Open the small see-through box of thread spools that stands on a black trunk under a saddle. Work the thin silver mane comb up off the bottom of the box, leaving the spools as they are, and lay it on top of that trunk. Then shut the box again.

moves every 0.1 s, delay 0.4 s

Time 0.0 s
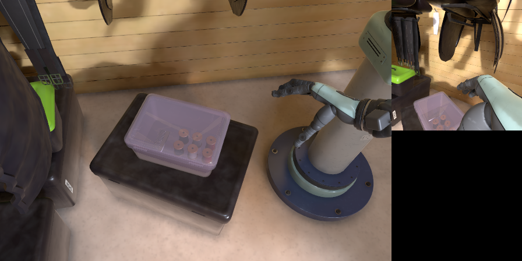C554 R551623351437577506471469591096t515488623i521606624m504606625r487607622l472604602e616507357

hold
Rm500498500
Ri498500500m500481499r500489501l500498501
Ri496500500m500456485r500458494l502476507
Ri495500500m502446462r502437467l506446496
Rm502460457r503451448l507440468
Ri498500500m502484470l505463455
Rl501490466
Rm500499494l500500486
Rt500501500i500499500m500500496r500500495l500501494
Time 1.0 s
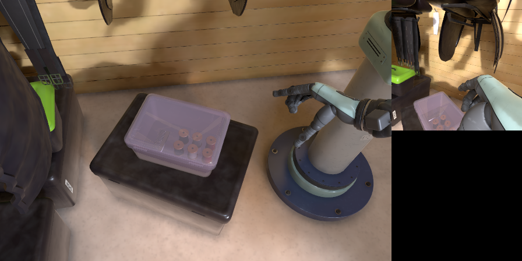C554 R551623351437577506471469591073t515488623i516604624m505548590r489542589l477548596e616507357

R496507509502498500500t500512501i500489501m500500497
R491518522506495500500t500515501i500487501
R485529537511493500500t500513499i500485495
R483536545513491500500t500509495i500493497
R482540549514490501500t500506493i500495494e486539478
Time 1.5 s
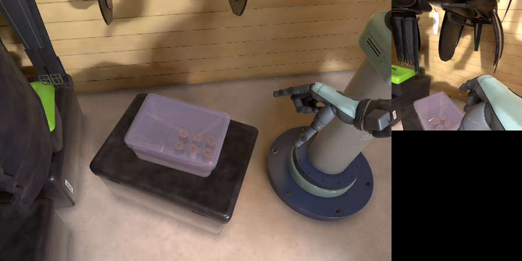C554 R551623351437577506471469590066t515492624i515601625m506544575r490540567l479539560e616508357

R484542550515489501500t500509501i500492501m500500499r500501499l500500499e487546476
R486544550516488501500t500499501i500499497r500501500e487554475
R487544550516488500500t500503498i500499500e485560477
R489546550516489500500t497498496i499503498e486566479
R491546549516489500500t499499497m500500501l501500501
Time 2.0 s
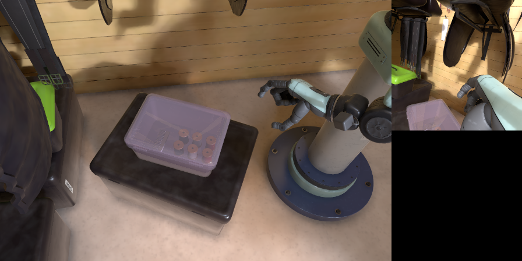C554 R544638370435575512460453578040t515509620i515584620m506544574r490540566l479539560e610522349

R494548547516488501500i500502499
R496549546516488501500t501499499
R499551545516488501500e495588496
R501552544516488500500e499589502
R503554540516489500500e491584514
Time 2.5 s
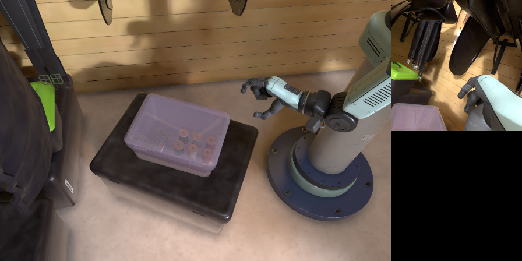C554 R540658392432571519448436556041t514509618i515585619m506544574r490541566l479539560e603551341

R503556535514490500500e482575526
R501558527511492500500e473563536
R498558518507494500500e480556534
R495554510504496500500e488548529
R494548505502498500500e488538529
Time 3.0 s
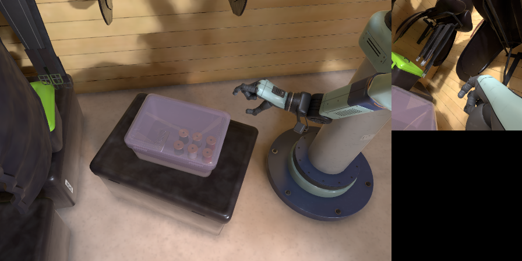C554 R540681411429566523440425529041t515509617i515586619m506544575r490541566l479539560e599588344

R496535503e487524524
R498519501e489511516
R499506500
hold
hold
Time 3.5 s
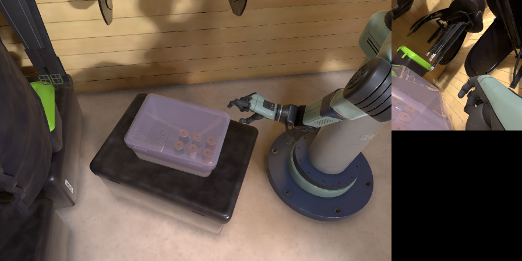C554 R539703416427564524439423520041t515509617i515586619m506544575r490541566l479539560e594606355

R499501500
R493505503
R487509505
R482512508
R482513508e491510515
R482510507e490506515
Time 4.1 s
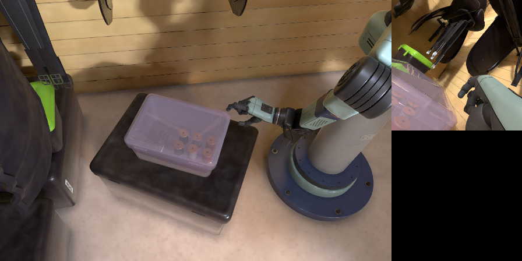C554 R538706416427564524439423520041t515509617i515586619m506544575r490541566l479539560e591609360

R483505506e490503512
R488501504e493500507
R494497502
R498486500
R499473499
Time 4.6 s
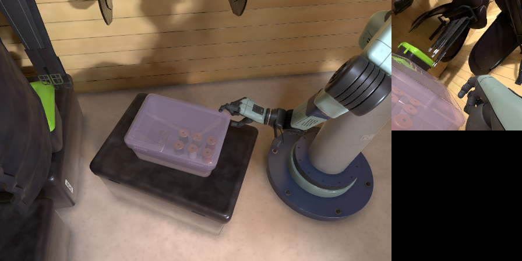C554 R531710419427564524439423520041t515509617i515586619m506544575r490541566l479539560e588613365

R497458497501498500500
R494448495501496499500e497458478
R490442491500493498500e499452476
R486441488500491496500e501450477
R483443483500488495500e502451480
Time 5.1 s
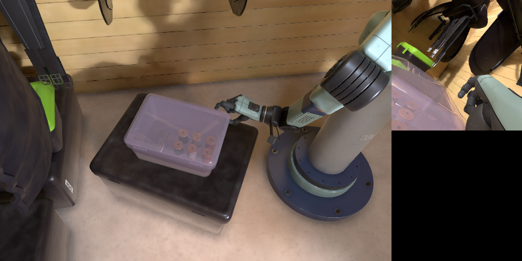C554 R528707420427565524439424520042t515507617i515586619m506544575r490541566l479539560e586609365

R482445479501486494500e505452482
R482448472500484494500e508454483
R483452466500482494500e510456484
R484458459500481493500e512458486
R485463455500481493500e513460488
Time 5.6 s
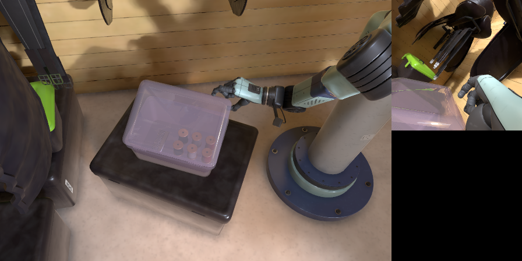C554 R524683416428568516434426513042t515508617i515586619m506544575r490541566l479539560e585589356

R484468451500482493500t501501501e513462490
R484472449500482493500e513465492
R483478447501483494500t501501500e512468494
R484482446500485494500e511472495
R485487451500488496500e509479496
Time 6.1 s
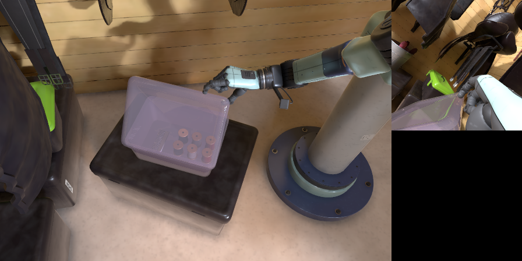C554 R516663400433575498426433494042t515508617i515586619m506544575r490541566l479539560e589570349

R488492460500491497500e507485497
R493496476e504492498
R497498489500498499500e502497499
hold
hold
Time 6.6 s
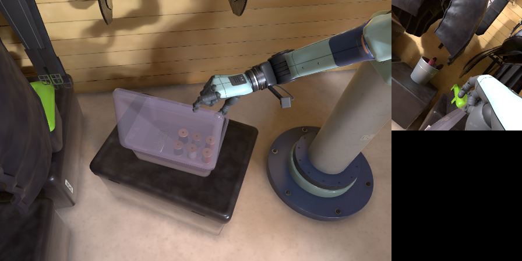C554 R509653376443580483423440475041t515509618i515586619m506544575r490541566l479539560e594556346

hold
R505502518500500499500t500499500
R510504535
R516513550501499497500e478517513
R520524551501499496500e477529514
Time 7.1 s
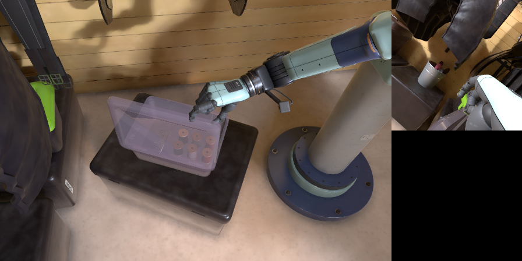C554 R507652370445581480424442472041t516509617i515586619m506544575r490541566l479539560e595554345

R522536549502499496500e477539515
R522543544501499496500e477544517
R522547541502499496500e479547519
R522549539502499495500e481549521
R522550539502499496500e484549523
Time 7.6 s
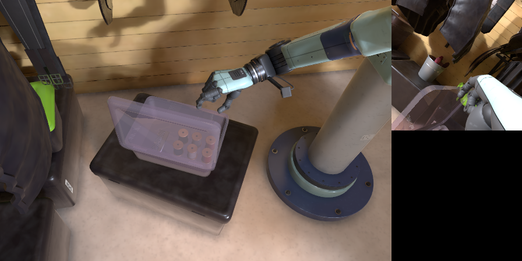C554 R513658386448583481422445471042t516508617i515586619m506544575r490541566l479539560e589559349

R522550538501499496500e486550525
R522550538501499496500e488549527
R522550538502499495500e484542534
R521551537502499495500e475530546
R519552533502499496500e468520557
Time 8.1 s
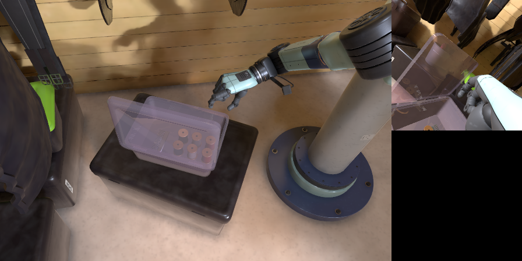C554 R525681406454587482419451468042t516508617i515586619m506544575r490541566l479539560e579584360

R513549523501500497500e470514558
R508543513e477510550
R503528505e487506532
hold
R500503500
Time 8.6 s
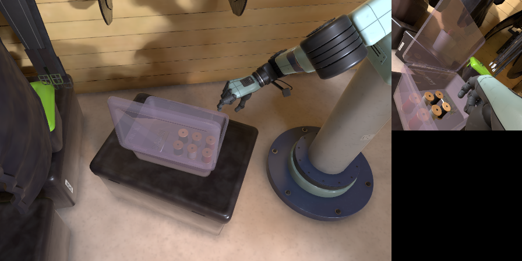C554 R534704421460590484417457466042t516508617i515586619m506544575r490541566l479539560e569598381

hold
hold
R502510503e497504512
R505520505e495509523
R509525508e496514526
R510520508e496512524
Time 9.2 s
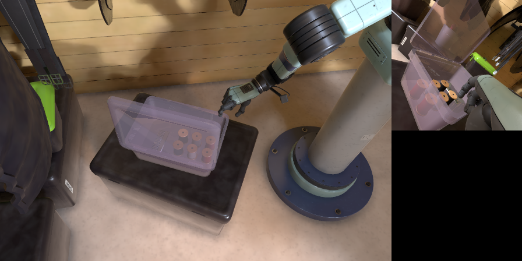C554 R534711422460590484416457466042t516508617i515586619m506544575r490541566l479539560e566599389

R513512508e496507521
R514506509e496503519
R517502510e497503516
R520501513e496502519
R524500515i500497500e495501526
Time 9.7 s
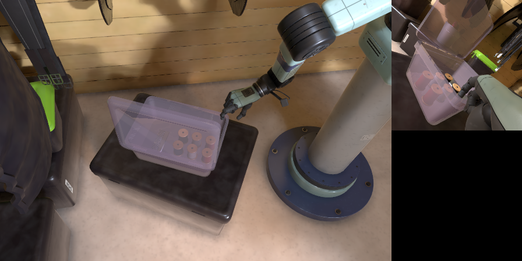C554 R537718425461590484416457466042t516508617i515586619m506544575r490541566l479539560e565603396

R527500516i500496500e494501532
R528500517e495501535
R527501517i499495499e496502536
R524501516e497501536
R519500512i500495499e498499533
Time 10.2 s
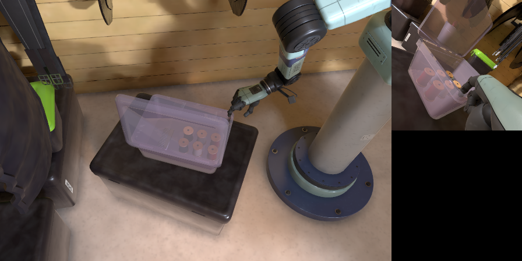C554 R546719429460590484416457466043t516508617i515588619m506544575r490541566l479539560e563604405

R512500508e499498523
hold
hold
hold
R496488498500501498500t499505492i500499500
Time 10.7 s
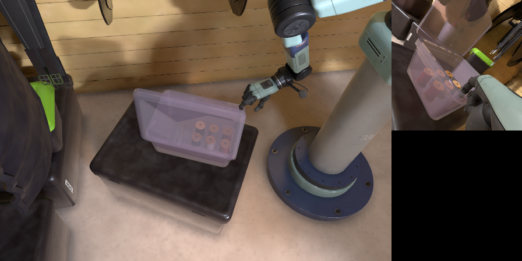C554 R556719436460590484416457466042t516508617i515586618m506544575r490541566l479539560e562605421

R490475495500503497500t500505492
R480462492499508494500t500505493
R471461490499513492500t500502501i500496498m500500499l500500499e484438485
R457472488499515490500t501510501i502486496m500500497r500500498l500500498e488439484
R447488488499516489500t500501498i500496493m500499500r500499500l499500500e492449484
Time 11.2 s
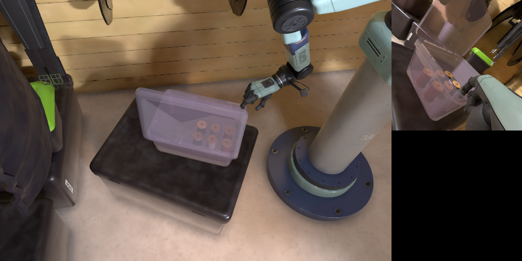C554 R556717436462591484415459466038t515511613i515585618m506544575r490541566l479539560e561604423

R439501488499516488500t500499497i500500494m500500501l500500501e496460488
R437505488499516488500t500505499i500497500m500500499r500500499l500500499e498468489
R436506488500516489500t500499499i500501498m500500501r500501500l501500500e499475490
R436506488500516489500i500502497m500500501e500481490
R436507489500516489500m500500501r500500501l500500501e501488491
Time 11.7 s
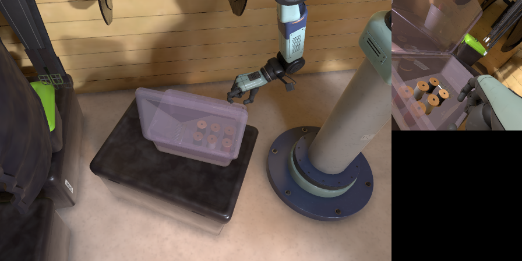C554 R540706432471595489406470485027t516518609i516576612m506543574r490540566l478539559e555580418

R437507489499516489500e501495490
R438510489499515489500t500499500e501506489
R441514489500514490500
R449518491500511492500
R461519492500508494500
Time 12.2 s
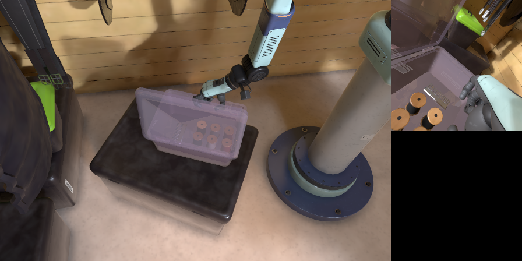C554 R510710427487599493401488511030t515516608i516579608m506544574r490540566l479539560e555569413

R477515495500505497500
hold
hold
hold
hold
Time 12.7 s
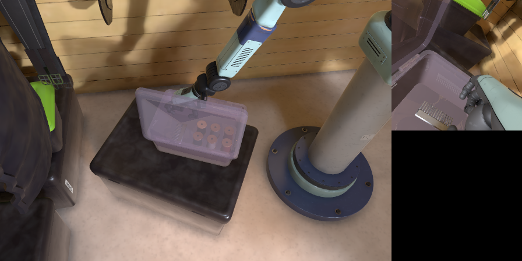C554 R490716424498600493403500526031t516515608i516579608m506544574r490540566l479539560e556577410

R500515500500499501500
R500531499501498502500
R501545499501497502500
R500547499
R500544500
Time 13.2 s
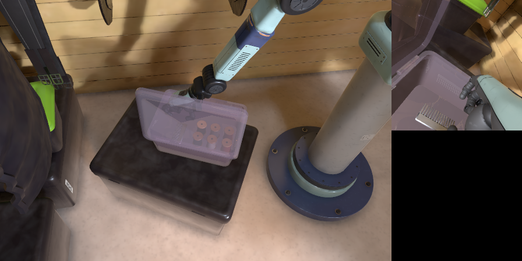C554 R489718423498600493404500527031t516515608i516579608m506544574r490540566l479539560e556581409

R500538500500500501500
R500528500
R500519500
R500512500
R500508500
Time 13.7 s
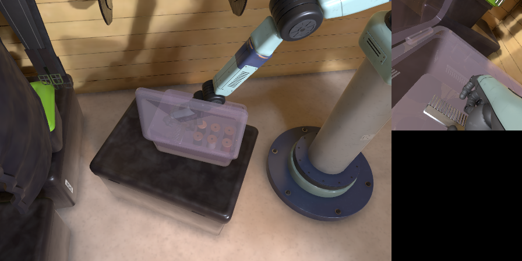C554 R489735423497600494403498525031t516515608i516579608m506544574r490540566l479539560e560599410

R500504500
hold
hold
Rt501504499i501495499
hold
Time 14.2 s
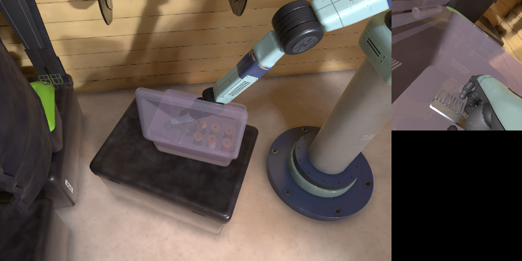C554 R488743423496600494403497525031t515515607i516579608m506544574r490540566l479539560e565610410

Rt501504499i501495500
Rt500505500i500495500
Rt500504500i500495500
Rt500499500i500499500
Rt500502499i500498499m500500498r500500498l500500499
Rt500503499i500497499m500500497r500500497l501500497
R500499500t500504499i500496499m500500497
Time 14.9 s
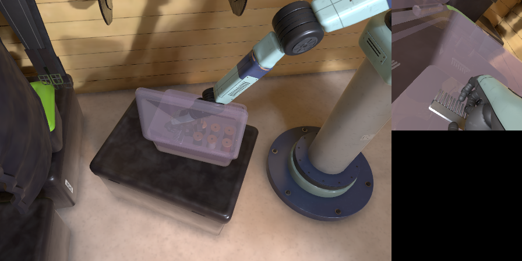C554 R489743423496600494403497525023t516520607i517572608m506544574r490540566l479539560e565610410

R500496500m500500497r500500497l501501497
R500492500m500500497r500500497
R500489500m500500497l500500498
R500488500i501495498m500500497r500500497l500500498
R499487500
R500489500m500500497l500501498
Rr499501498
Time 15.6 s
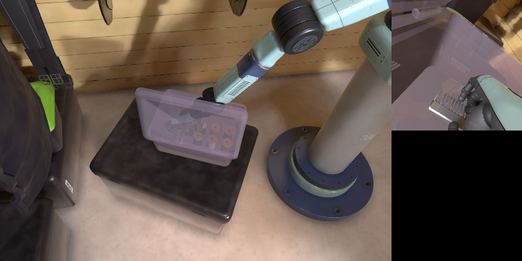C554 R489742423496600494403497525023t516520606i516573608m506544570r491540562l479540556e565609410

hold
hold
Rm500501499r500502499l500501499
hold
R499491500
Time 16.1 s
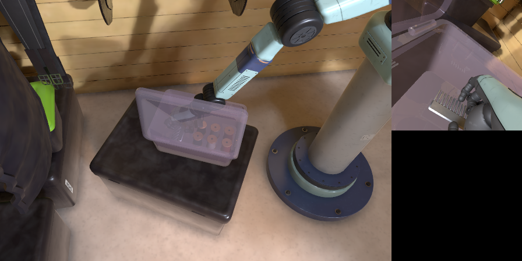C554 R489737423496600494403497525023t516520606i517573608m506544565r490541559l479540553e562603410

R498475500
R498456501
R501442502
R508437501e487429497
R518438499e492428494
R533450494e498438487
R548468489e503454480
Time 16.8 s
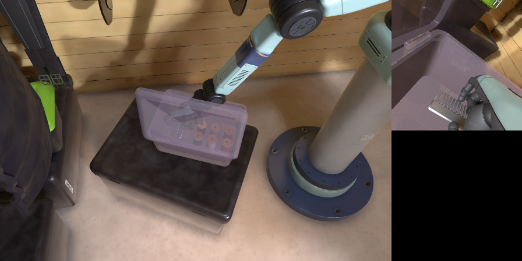C554 R488730423495600494403497525023t516520606i517573608m506545564r490543557l478541552e559594409

R560485482e506471473
R565495480e508484470
R566499478e509490470
R566501478500500499500e509495470
R565501478e510498470
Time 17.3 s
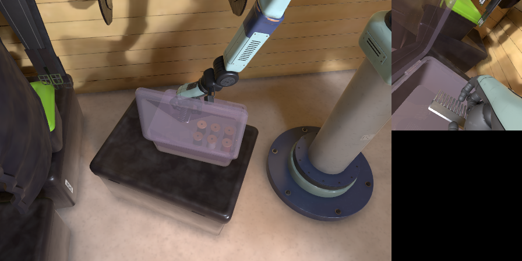C554 R500705421495600494403497525023t516520606i517573608m506545564r490543557l478541552e557564403

R565500478e511500470
R565500478e512503471
R565500477e513506471
R562502473500500499500e515508468
R556503465e518509464
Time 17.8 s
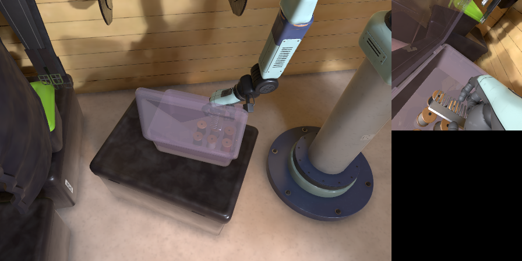C554 R529705411496600494403497525023t516520606i517573608m506545564r490543557l478541552e561561389

R544506455e522507462
R528508445e525504461
R510510438499500499500e526501463
R496511434
R487512433
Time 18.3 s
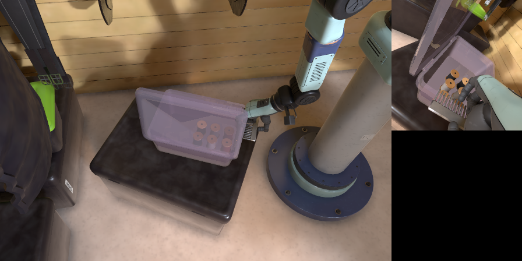C554 R554705400496600494403498525023t516520606i517573608m506545564r490543557l478541552e566564378

R483512433500499499500
R482513434
R480513436500500499500
R473518448e516518484
R462525467e506528495
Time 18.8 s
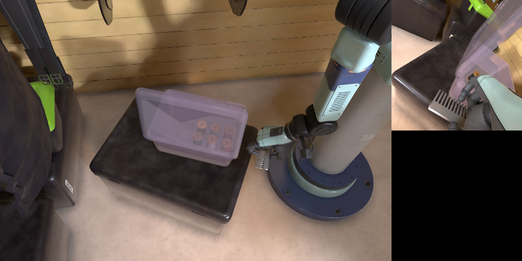C554 R557710371497600493403499525023t516520606i517573608m506545564r490543557l478541552e578565360

R453532490
R448535509
R451538519
R457540520
R470541515
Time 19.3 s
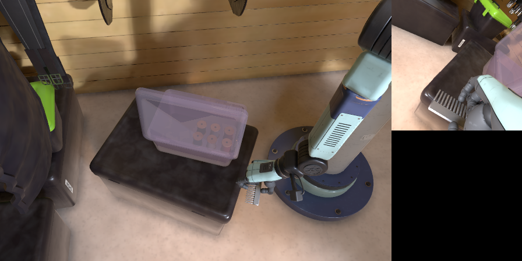C554 R547717349498600493403500525023t516520606i517573608m506545564r490543557l478541552e584571354

R484538509
R495532504
R499523501
R500513500e505515502
R500506500e504507499
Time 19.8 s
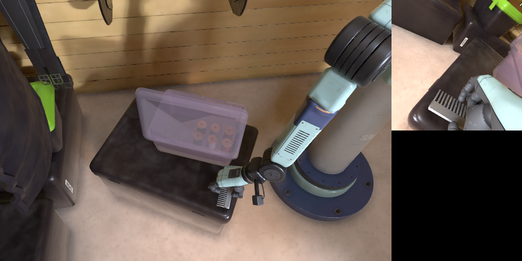C554 R527733354499600493403500525023t516520606i517573608m506545564r490543557l478541552e579590363

hold
hold
hold
Rt500502499i500497499
Rt500501500i500499500
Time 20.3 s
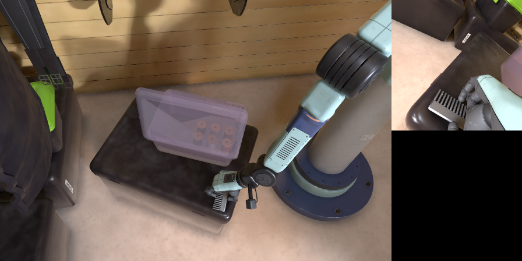C554 R526743355498600493403500525023t516520606i517573608m506545564r490543557l478541552e580601366

Rt500499500i500501500
Rt499497500i500503500
Rt499494501i499506500
Rm500499504r500500503l500500502
Rt500498501m500499507r500500504l500500503
Rm500499507r500498505l500499504
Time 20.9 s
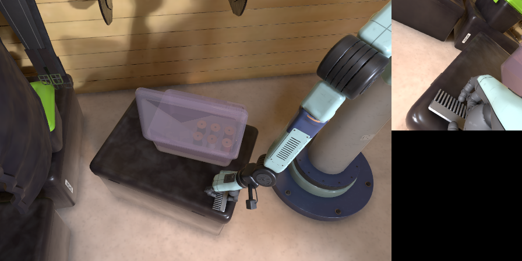C554 R526743355498600493403500525023t517520607i517573608m506545564r490543557l478541552e580601366

R500499500m500500505r500500503l501498505
R500493500m500500503r500500502l501498503
R500484500500499500500m500500502r500500502l501499503
R500471500502496502500
R500461500503492503500m500500501r500500502
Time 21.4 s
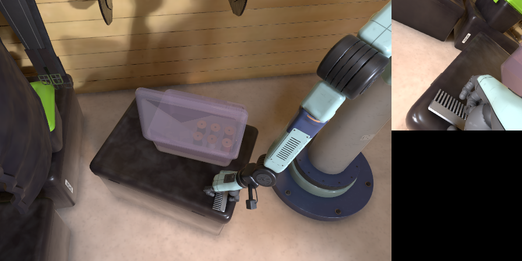C554 R526743355498600493403500525031t516515608i516579608m506543571r490541562l478541555e580601366

R500453499505489505500r500499501
R501450499505488505500r500499501
R501454499505488505500r500499501
R501462500504490504500
R501476500503493503500e503479493
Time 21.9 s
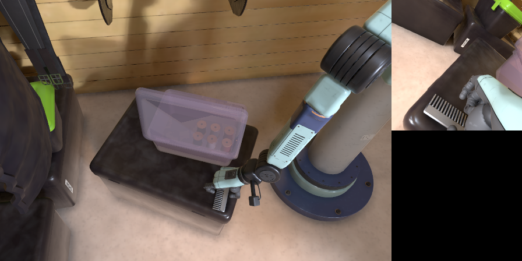C554 R526735355496600495402498521031t516515608i516579608m506543574r490542564l479539559e579592363

hold
hold
hold
hold
Ri500500501
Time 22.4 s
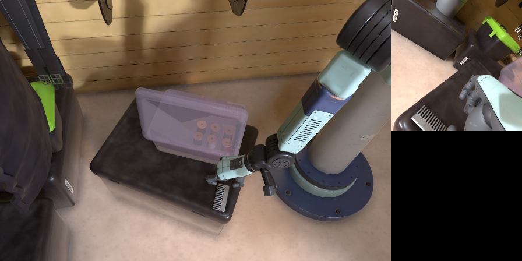C554 R526716355490599500401490504031t516515608i516579608m506543574r490540566l479539559e579575359

Rt501498503i500503505m500500504r500500501
Rt502491512i501512514m499503521r500497512l501498505
Rt500482515i502521515m498524542r498512541l500500526
Rt496477511i504521509m498555544r495544553l497524546
Rt498483503i505512502m499552526r497567538l492559538
Rt500492500i503504500m500536508r500546515l493557517
Rt501496500m500516500r502522500l497535497
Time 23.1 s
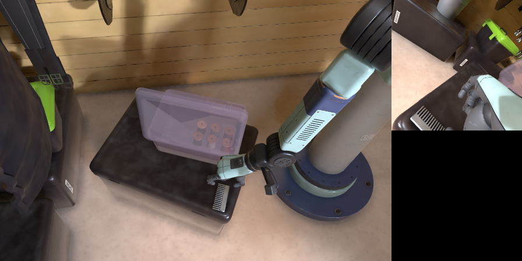C554 R526716355489599501401489503050t517505620i516593622m505548599r490538584l480536569e580574358

Rr501510498l500514494
Rl500507496
hold
Rl499506497
hold
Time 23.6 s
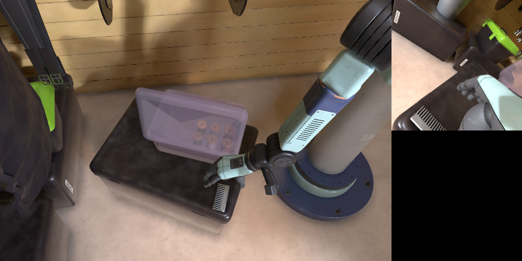C554 R526716355489599501401489503096t515488623i521605624m504604626r488601623l473596606e580574358

hold
hold
hold
hold
R508488502502495502500t499506502i500495501m500497500r500496500l500498501
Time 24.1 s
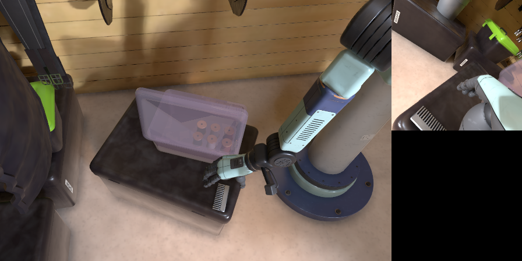C554 R526716355489599501401489503096t516488623i521605624m504606626r488607622l472605602e580574358

R516476504505489505500t500518502i500485501m500489500r500488500l500491505
R524463506507483507500t500516501i500486501m500489500r500488500
R527460507508481508500t500511500i500489500m500489500r500488500l500493503
R527458508508480508500t500509500i500489500m500488500r500488500l501490503
R526459508508480509500t500505500m500488500r500488500l500488502e519471486
R523459509508480509500t500505500i500496500m500494500r500495500l500495501
R521460510509480509500i500498500m500495500r500496500
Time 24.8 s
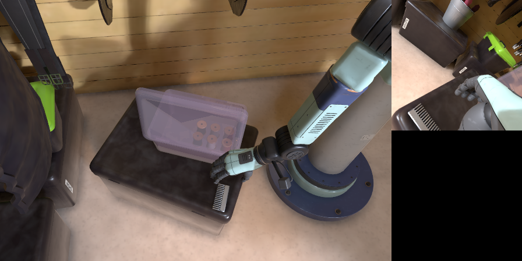C554 R532707357483598505402484489074t515504625i521591626m504595626r488595622l472597606e581568356

R518461511509480509500t500503500l500499499
R516463512509480509500i500497500m500498500
R515464512508480509500t501514498i500491499m500496499e517483491
R514464513508480509500t500504499i500497499m500498499e517484492
R512464512508479509500t499498500i501503500m500501500e516485492
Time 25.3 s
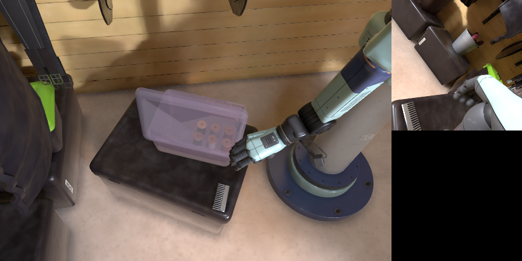C554 R542689361468594510413475458055t515511625i521581626m504582626r488582622l473585610e588555350

R511465513509480509500t499493501m500502501e514486494
R511465512509480509500e514488495
R511466513509480509500i500501500e513489495
R509465513508480508500e512490496
R505465514508480508500
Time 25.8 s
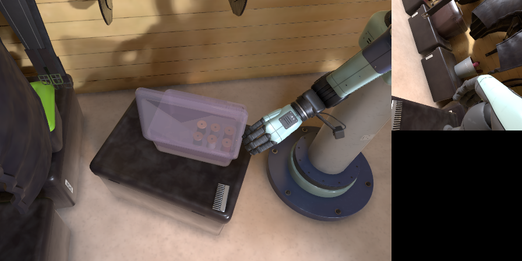C554 R547672366452587510434472430048t515516624i521579625m504580625r488581622l473583609e596547347

R499465514508480509500
R492466514508480509500
R483470512508482508500e500495502
R478476510506485506500e497497503
R483485506504491504500
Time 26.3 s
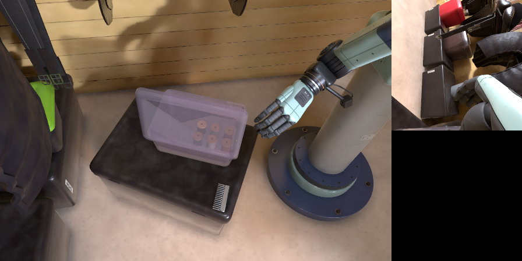C554 R551655372438579503465476409052t515513625i521580625m504581626r488581622l473583609e602541345

hold
hold
R499500500
hold
hold
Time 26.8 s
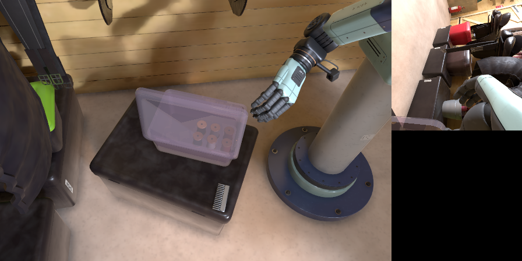C554 R544645376432573497486482403052t515513625i521580625m504581626r488581622l473583609e601539346

hold
R490512502
R480525505499500500500
R473534507e472536507
R473533507e474536508
R475530508499500500500e477533509
R478526512497501500500e476528513
R487516519494503499500e475521517
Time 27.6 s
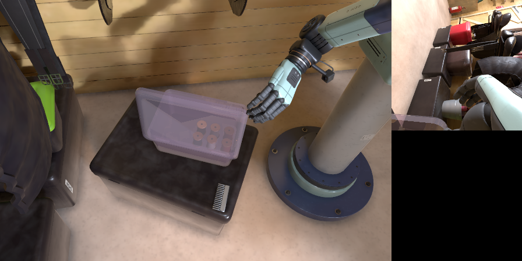C554 R540650377432573496486482403052t515513625i521580625m504581626r488581622l473583609e595546347

R496506528491506498500e473514521
R504501538488509497500e468513529
R508504547485511496500e462517538
R509510552482512496500e458524547
R508514553481513496500r499499500e458530553
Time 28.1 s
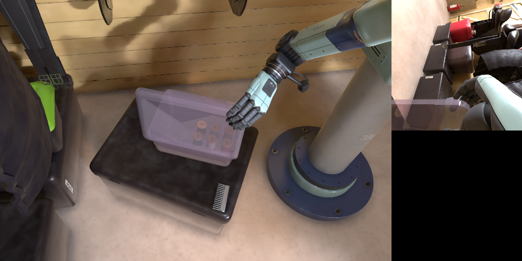C554 R531661382432573494484477404052t515513625i521580625m504581626r488581622l473583609e585557354

R508520552481513496500e462534556
R508525550482513495500e467537558
R508531548482513495500e472540560
R507535546482513495500e478542562
R507539545482513496500e480539571
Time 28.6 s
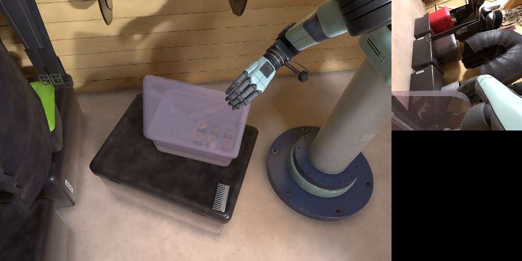C554 R534664403434574488467456416052t515513625i521580625m504581626r487581622l473583609e568568374

R506543542482513496500e483531585
R506546538482512496500e488526597
R505547533482512495500e497525599
R503544526484510496500e505524589
R502539519487509496500e511522575
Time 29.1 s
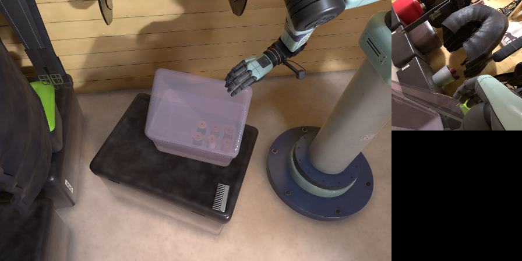C554 R538677421436574480450440437052t515513625i521580625m504581626r487581622l473583609e559582396

R501532513491507497500e514519558
R501527509494505497500e513516543
R500521508498503496500e508509525
R500518508501501493500
R499514507504500490500
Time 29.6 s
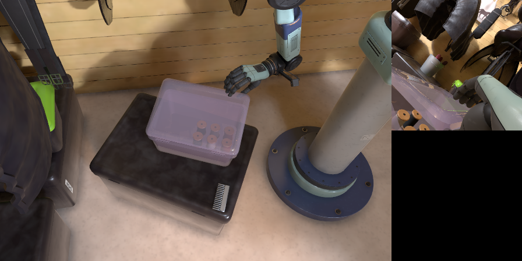C554 R540697435436571472438430464053t515513625i521580625m504581626r487581622l473583609e559593436

R498513506505500490500
R499512503504500493500
R500512502502500496500
R500511501m500497500
R500511500m500495500
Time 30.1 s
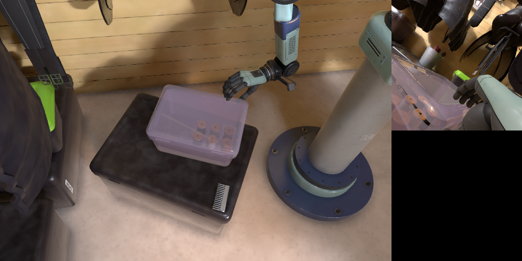C554 R540707439441577473430436469053t515513625i521580625m504581626r487581622l473583609e562596446

hold
R500506499i499498500m500494499
Rm500493499
Rm500492500
Ri500497500m500491500
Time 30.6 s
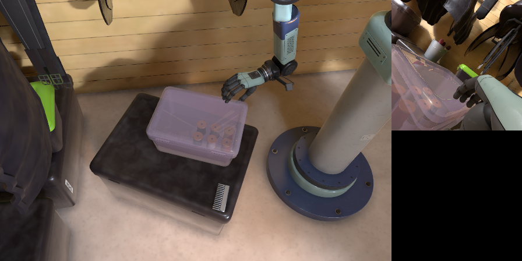C554 R540711440444579475428439467055t515513625i521582625m504584625r487581622l473583609e562597446

R499505499i500496500
R495504497m500490500
R490504494m500489499
R483504490m500490500
R477506486
R474506483m500493501e495496485
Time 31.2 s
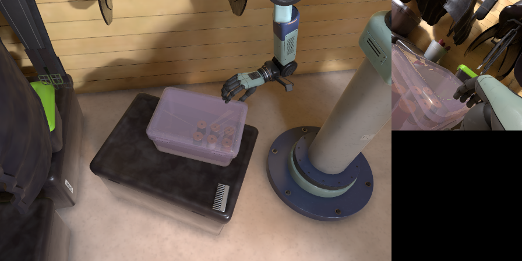C554 R540711439444579475428438467054t515513625i521581625m504584625r487581622l473583609e563598446

R473506482
R471506481i500500501m500494502
R472506483t501502500i500501501
R476506485
R481506488t502502499
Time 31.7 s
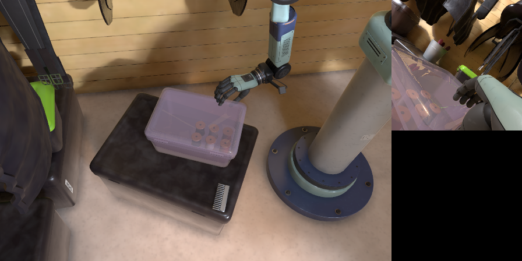C554 R531710435444579475428438467052t514512625i521578625m504579624r487581622l473583609e561595443

R489506492i500501499m500494501
hold
R498506497t502502500m501495501
hold
hold
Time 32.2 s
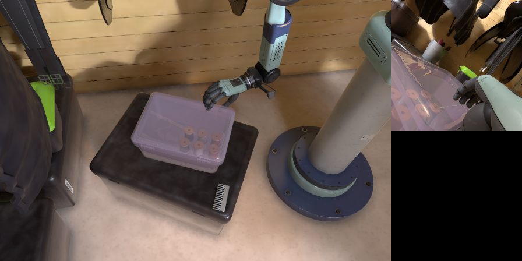C554 R521710430443579475428438467052t514513624i521580626m504580625r487581622l473583609e560594440

R495505495t502503501
R492504492
R489504491
R490503492t502504500
R493503494m500494500
hold
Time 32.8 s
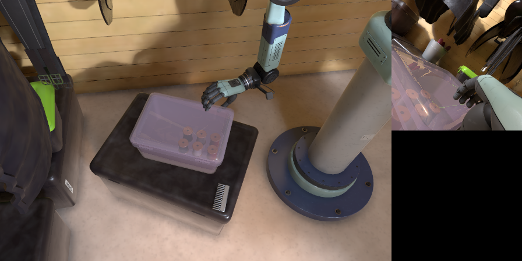C554 R520710429444579475428438467053t515512624i521580625m504580626r487581622l473583609e560594440

R498504498m499494500
hold
hold
R500500503t501498500i500506500m499501500r501506500l500506500
R502497507t501484500i500518500m499511501r501518500l500514497
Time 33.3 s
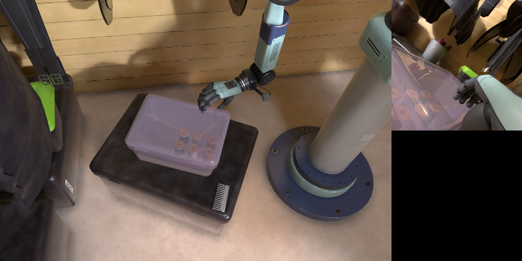C554 R517710427444579475428439467053t515513625i521580625m504580626r487581622l473583609e559593438

R503495514t501479500i500515501m499515501r500518500l500514496e499495503
R505492517t500485499i500511500m500516499
R509481512t499495499
R515469504m501504499
R525462493t499501500
R535463486e494469492
R542468480e495475489
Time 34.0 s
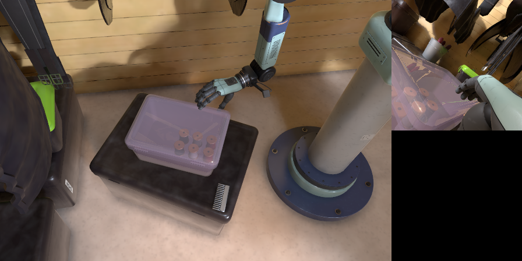C554 R518709431445580475427440467087t516494625i521598626m503595627r487599622l473598605e559591439

R544471479e496482489
R539477481
R531482485
R518490491
hold
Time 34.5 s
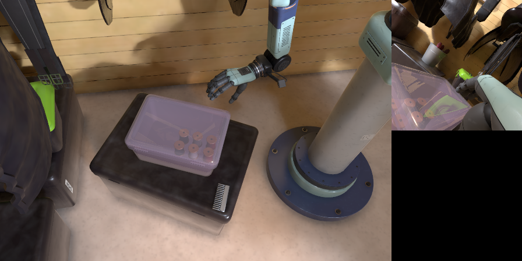C554 R530694428445580475427440467090t515494624i521599626m504599625r487600622l472599605e557579438

hold
hold
hold
hold
hold
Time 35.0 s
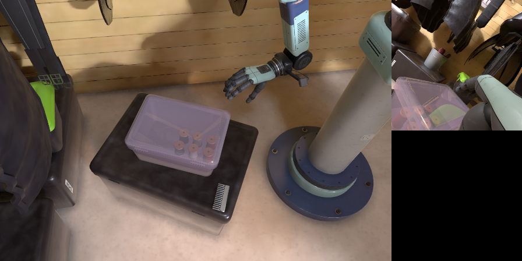C554 R542687422445580475427440467090t515494624i521599626m504599625r487600622l472599605e556575436

hold
hold
hold
hold
hold
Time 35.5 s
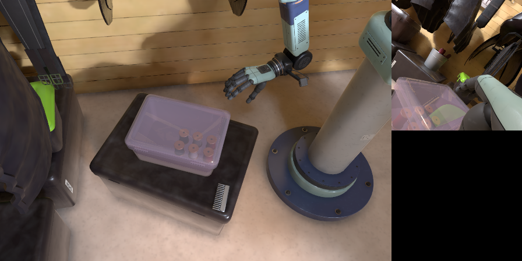C554 R541687422445580475427440467090t515494624i521599626m504599625r487600622l472599605e556575436

hold
hold
hold
hold
hold
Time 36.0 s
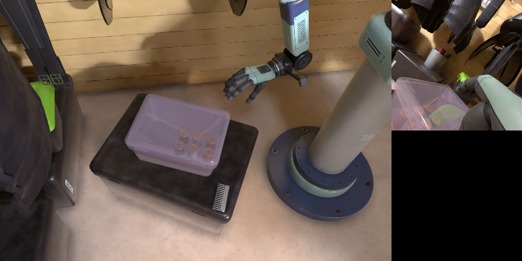C554 R541687422445580475427440467090t515494624i521599626m504599626r487600622l472599605e556575436

done
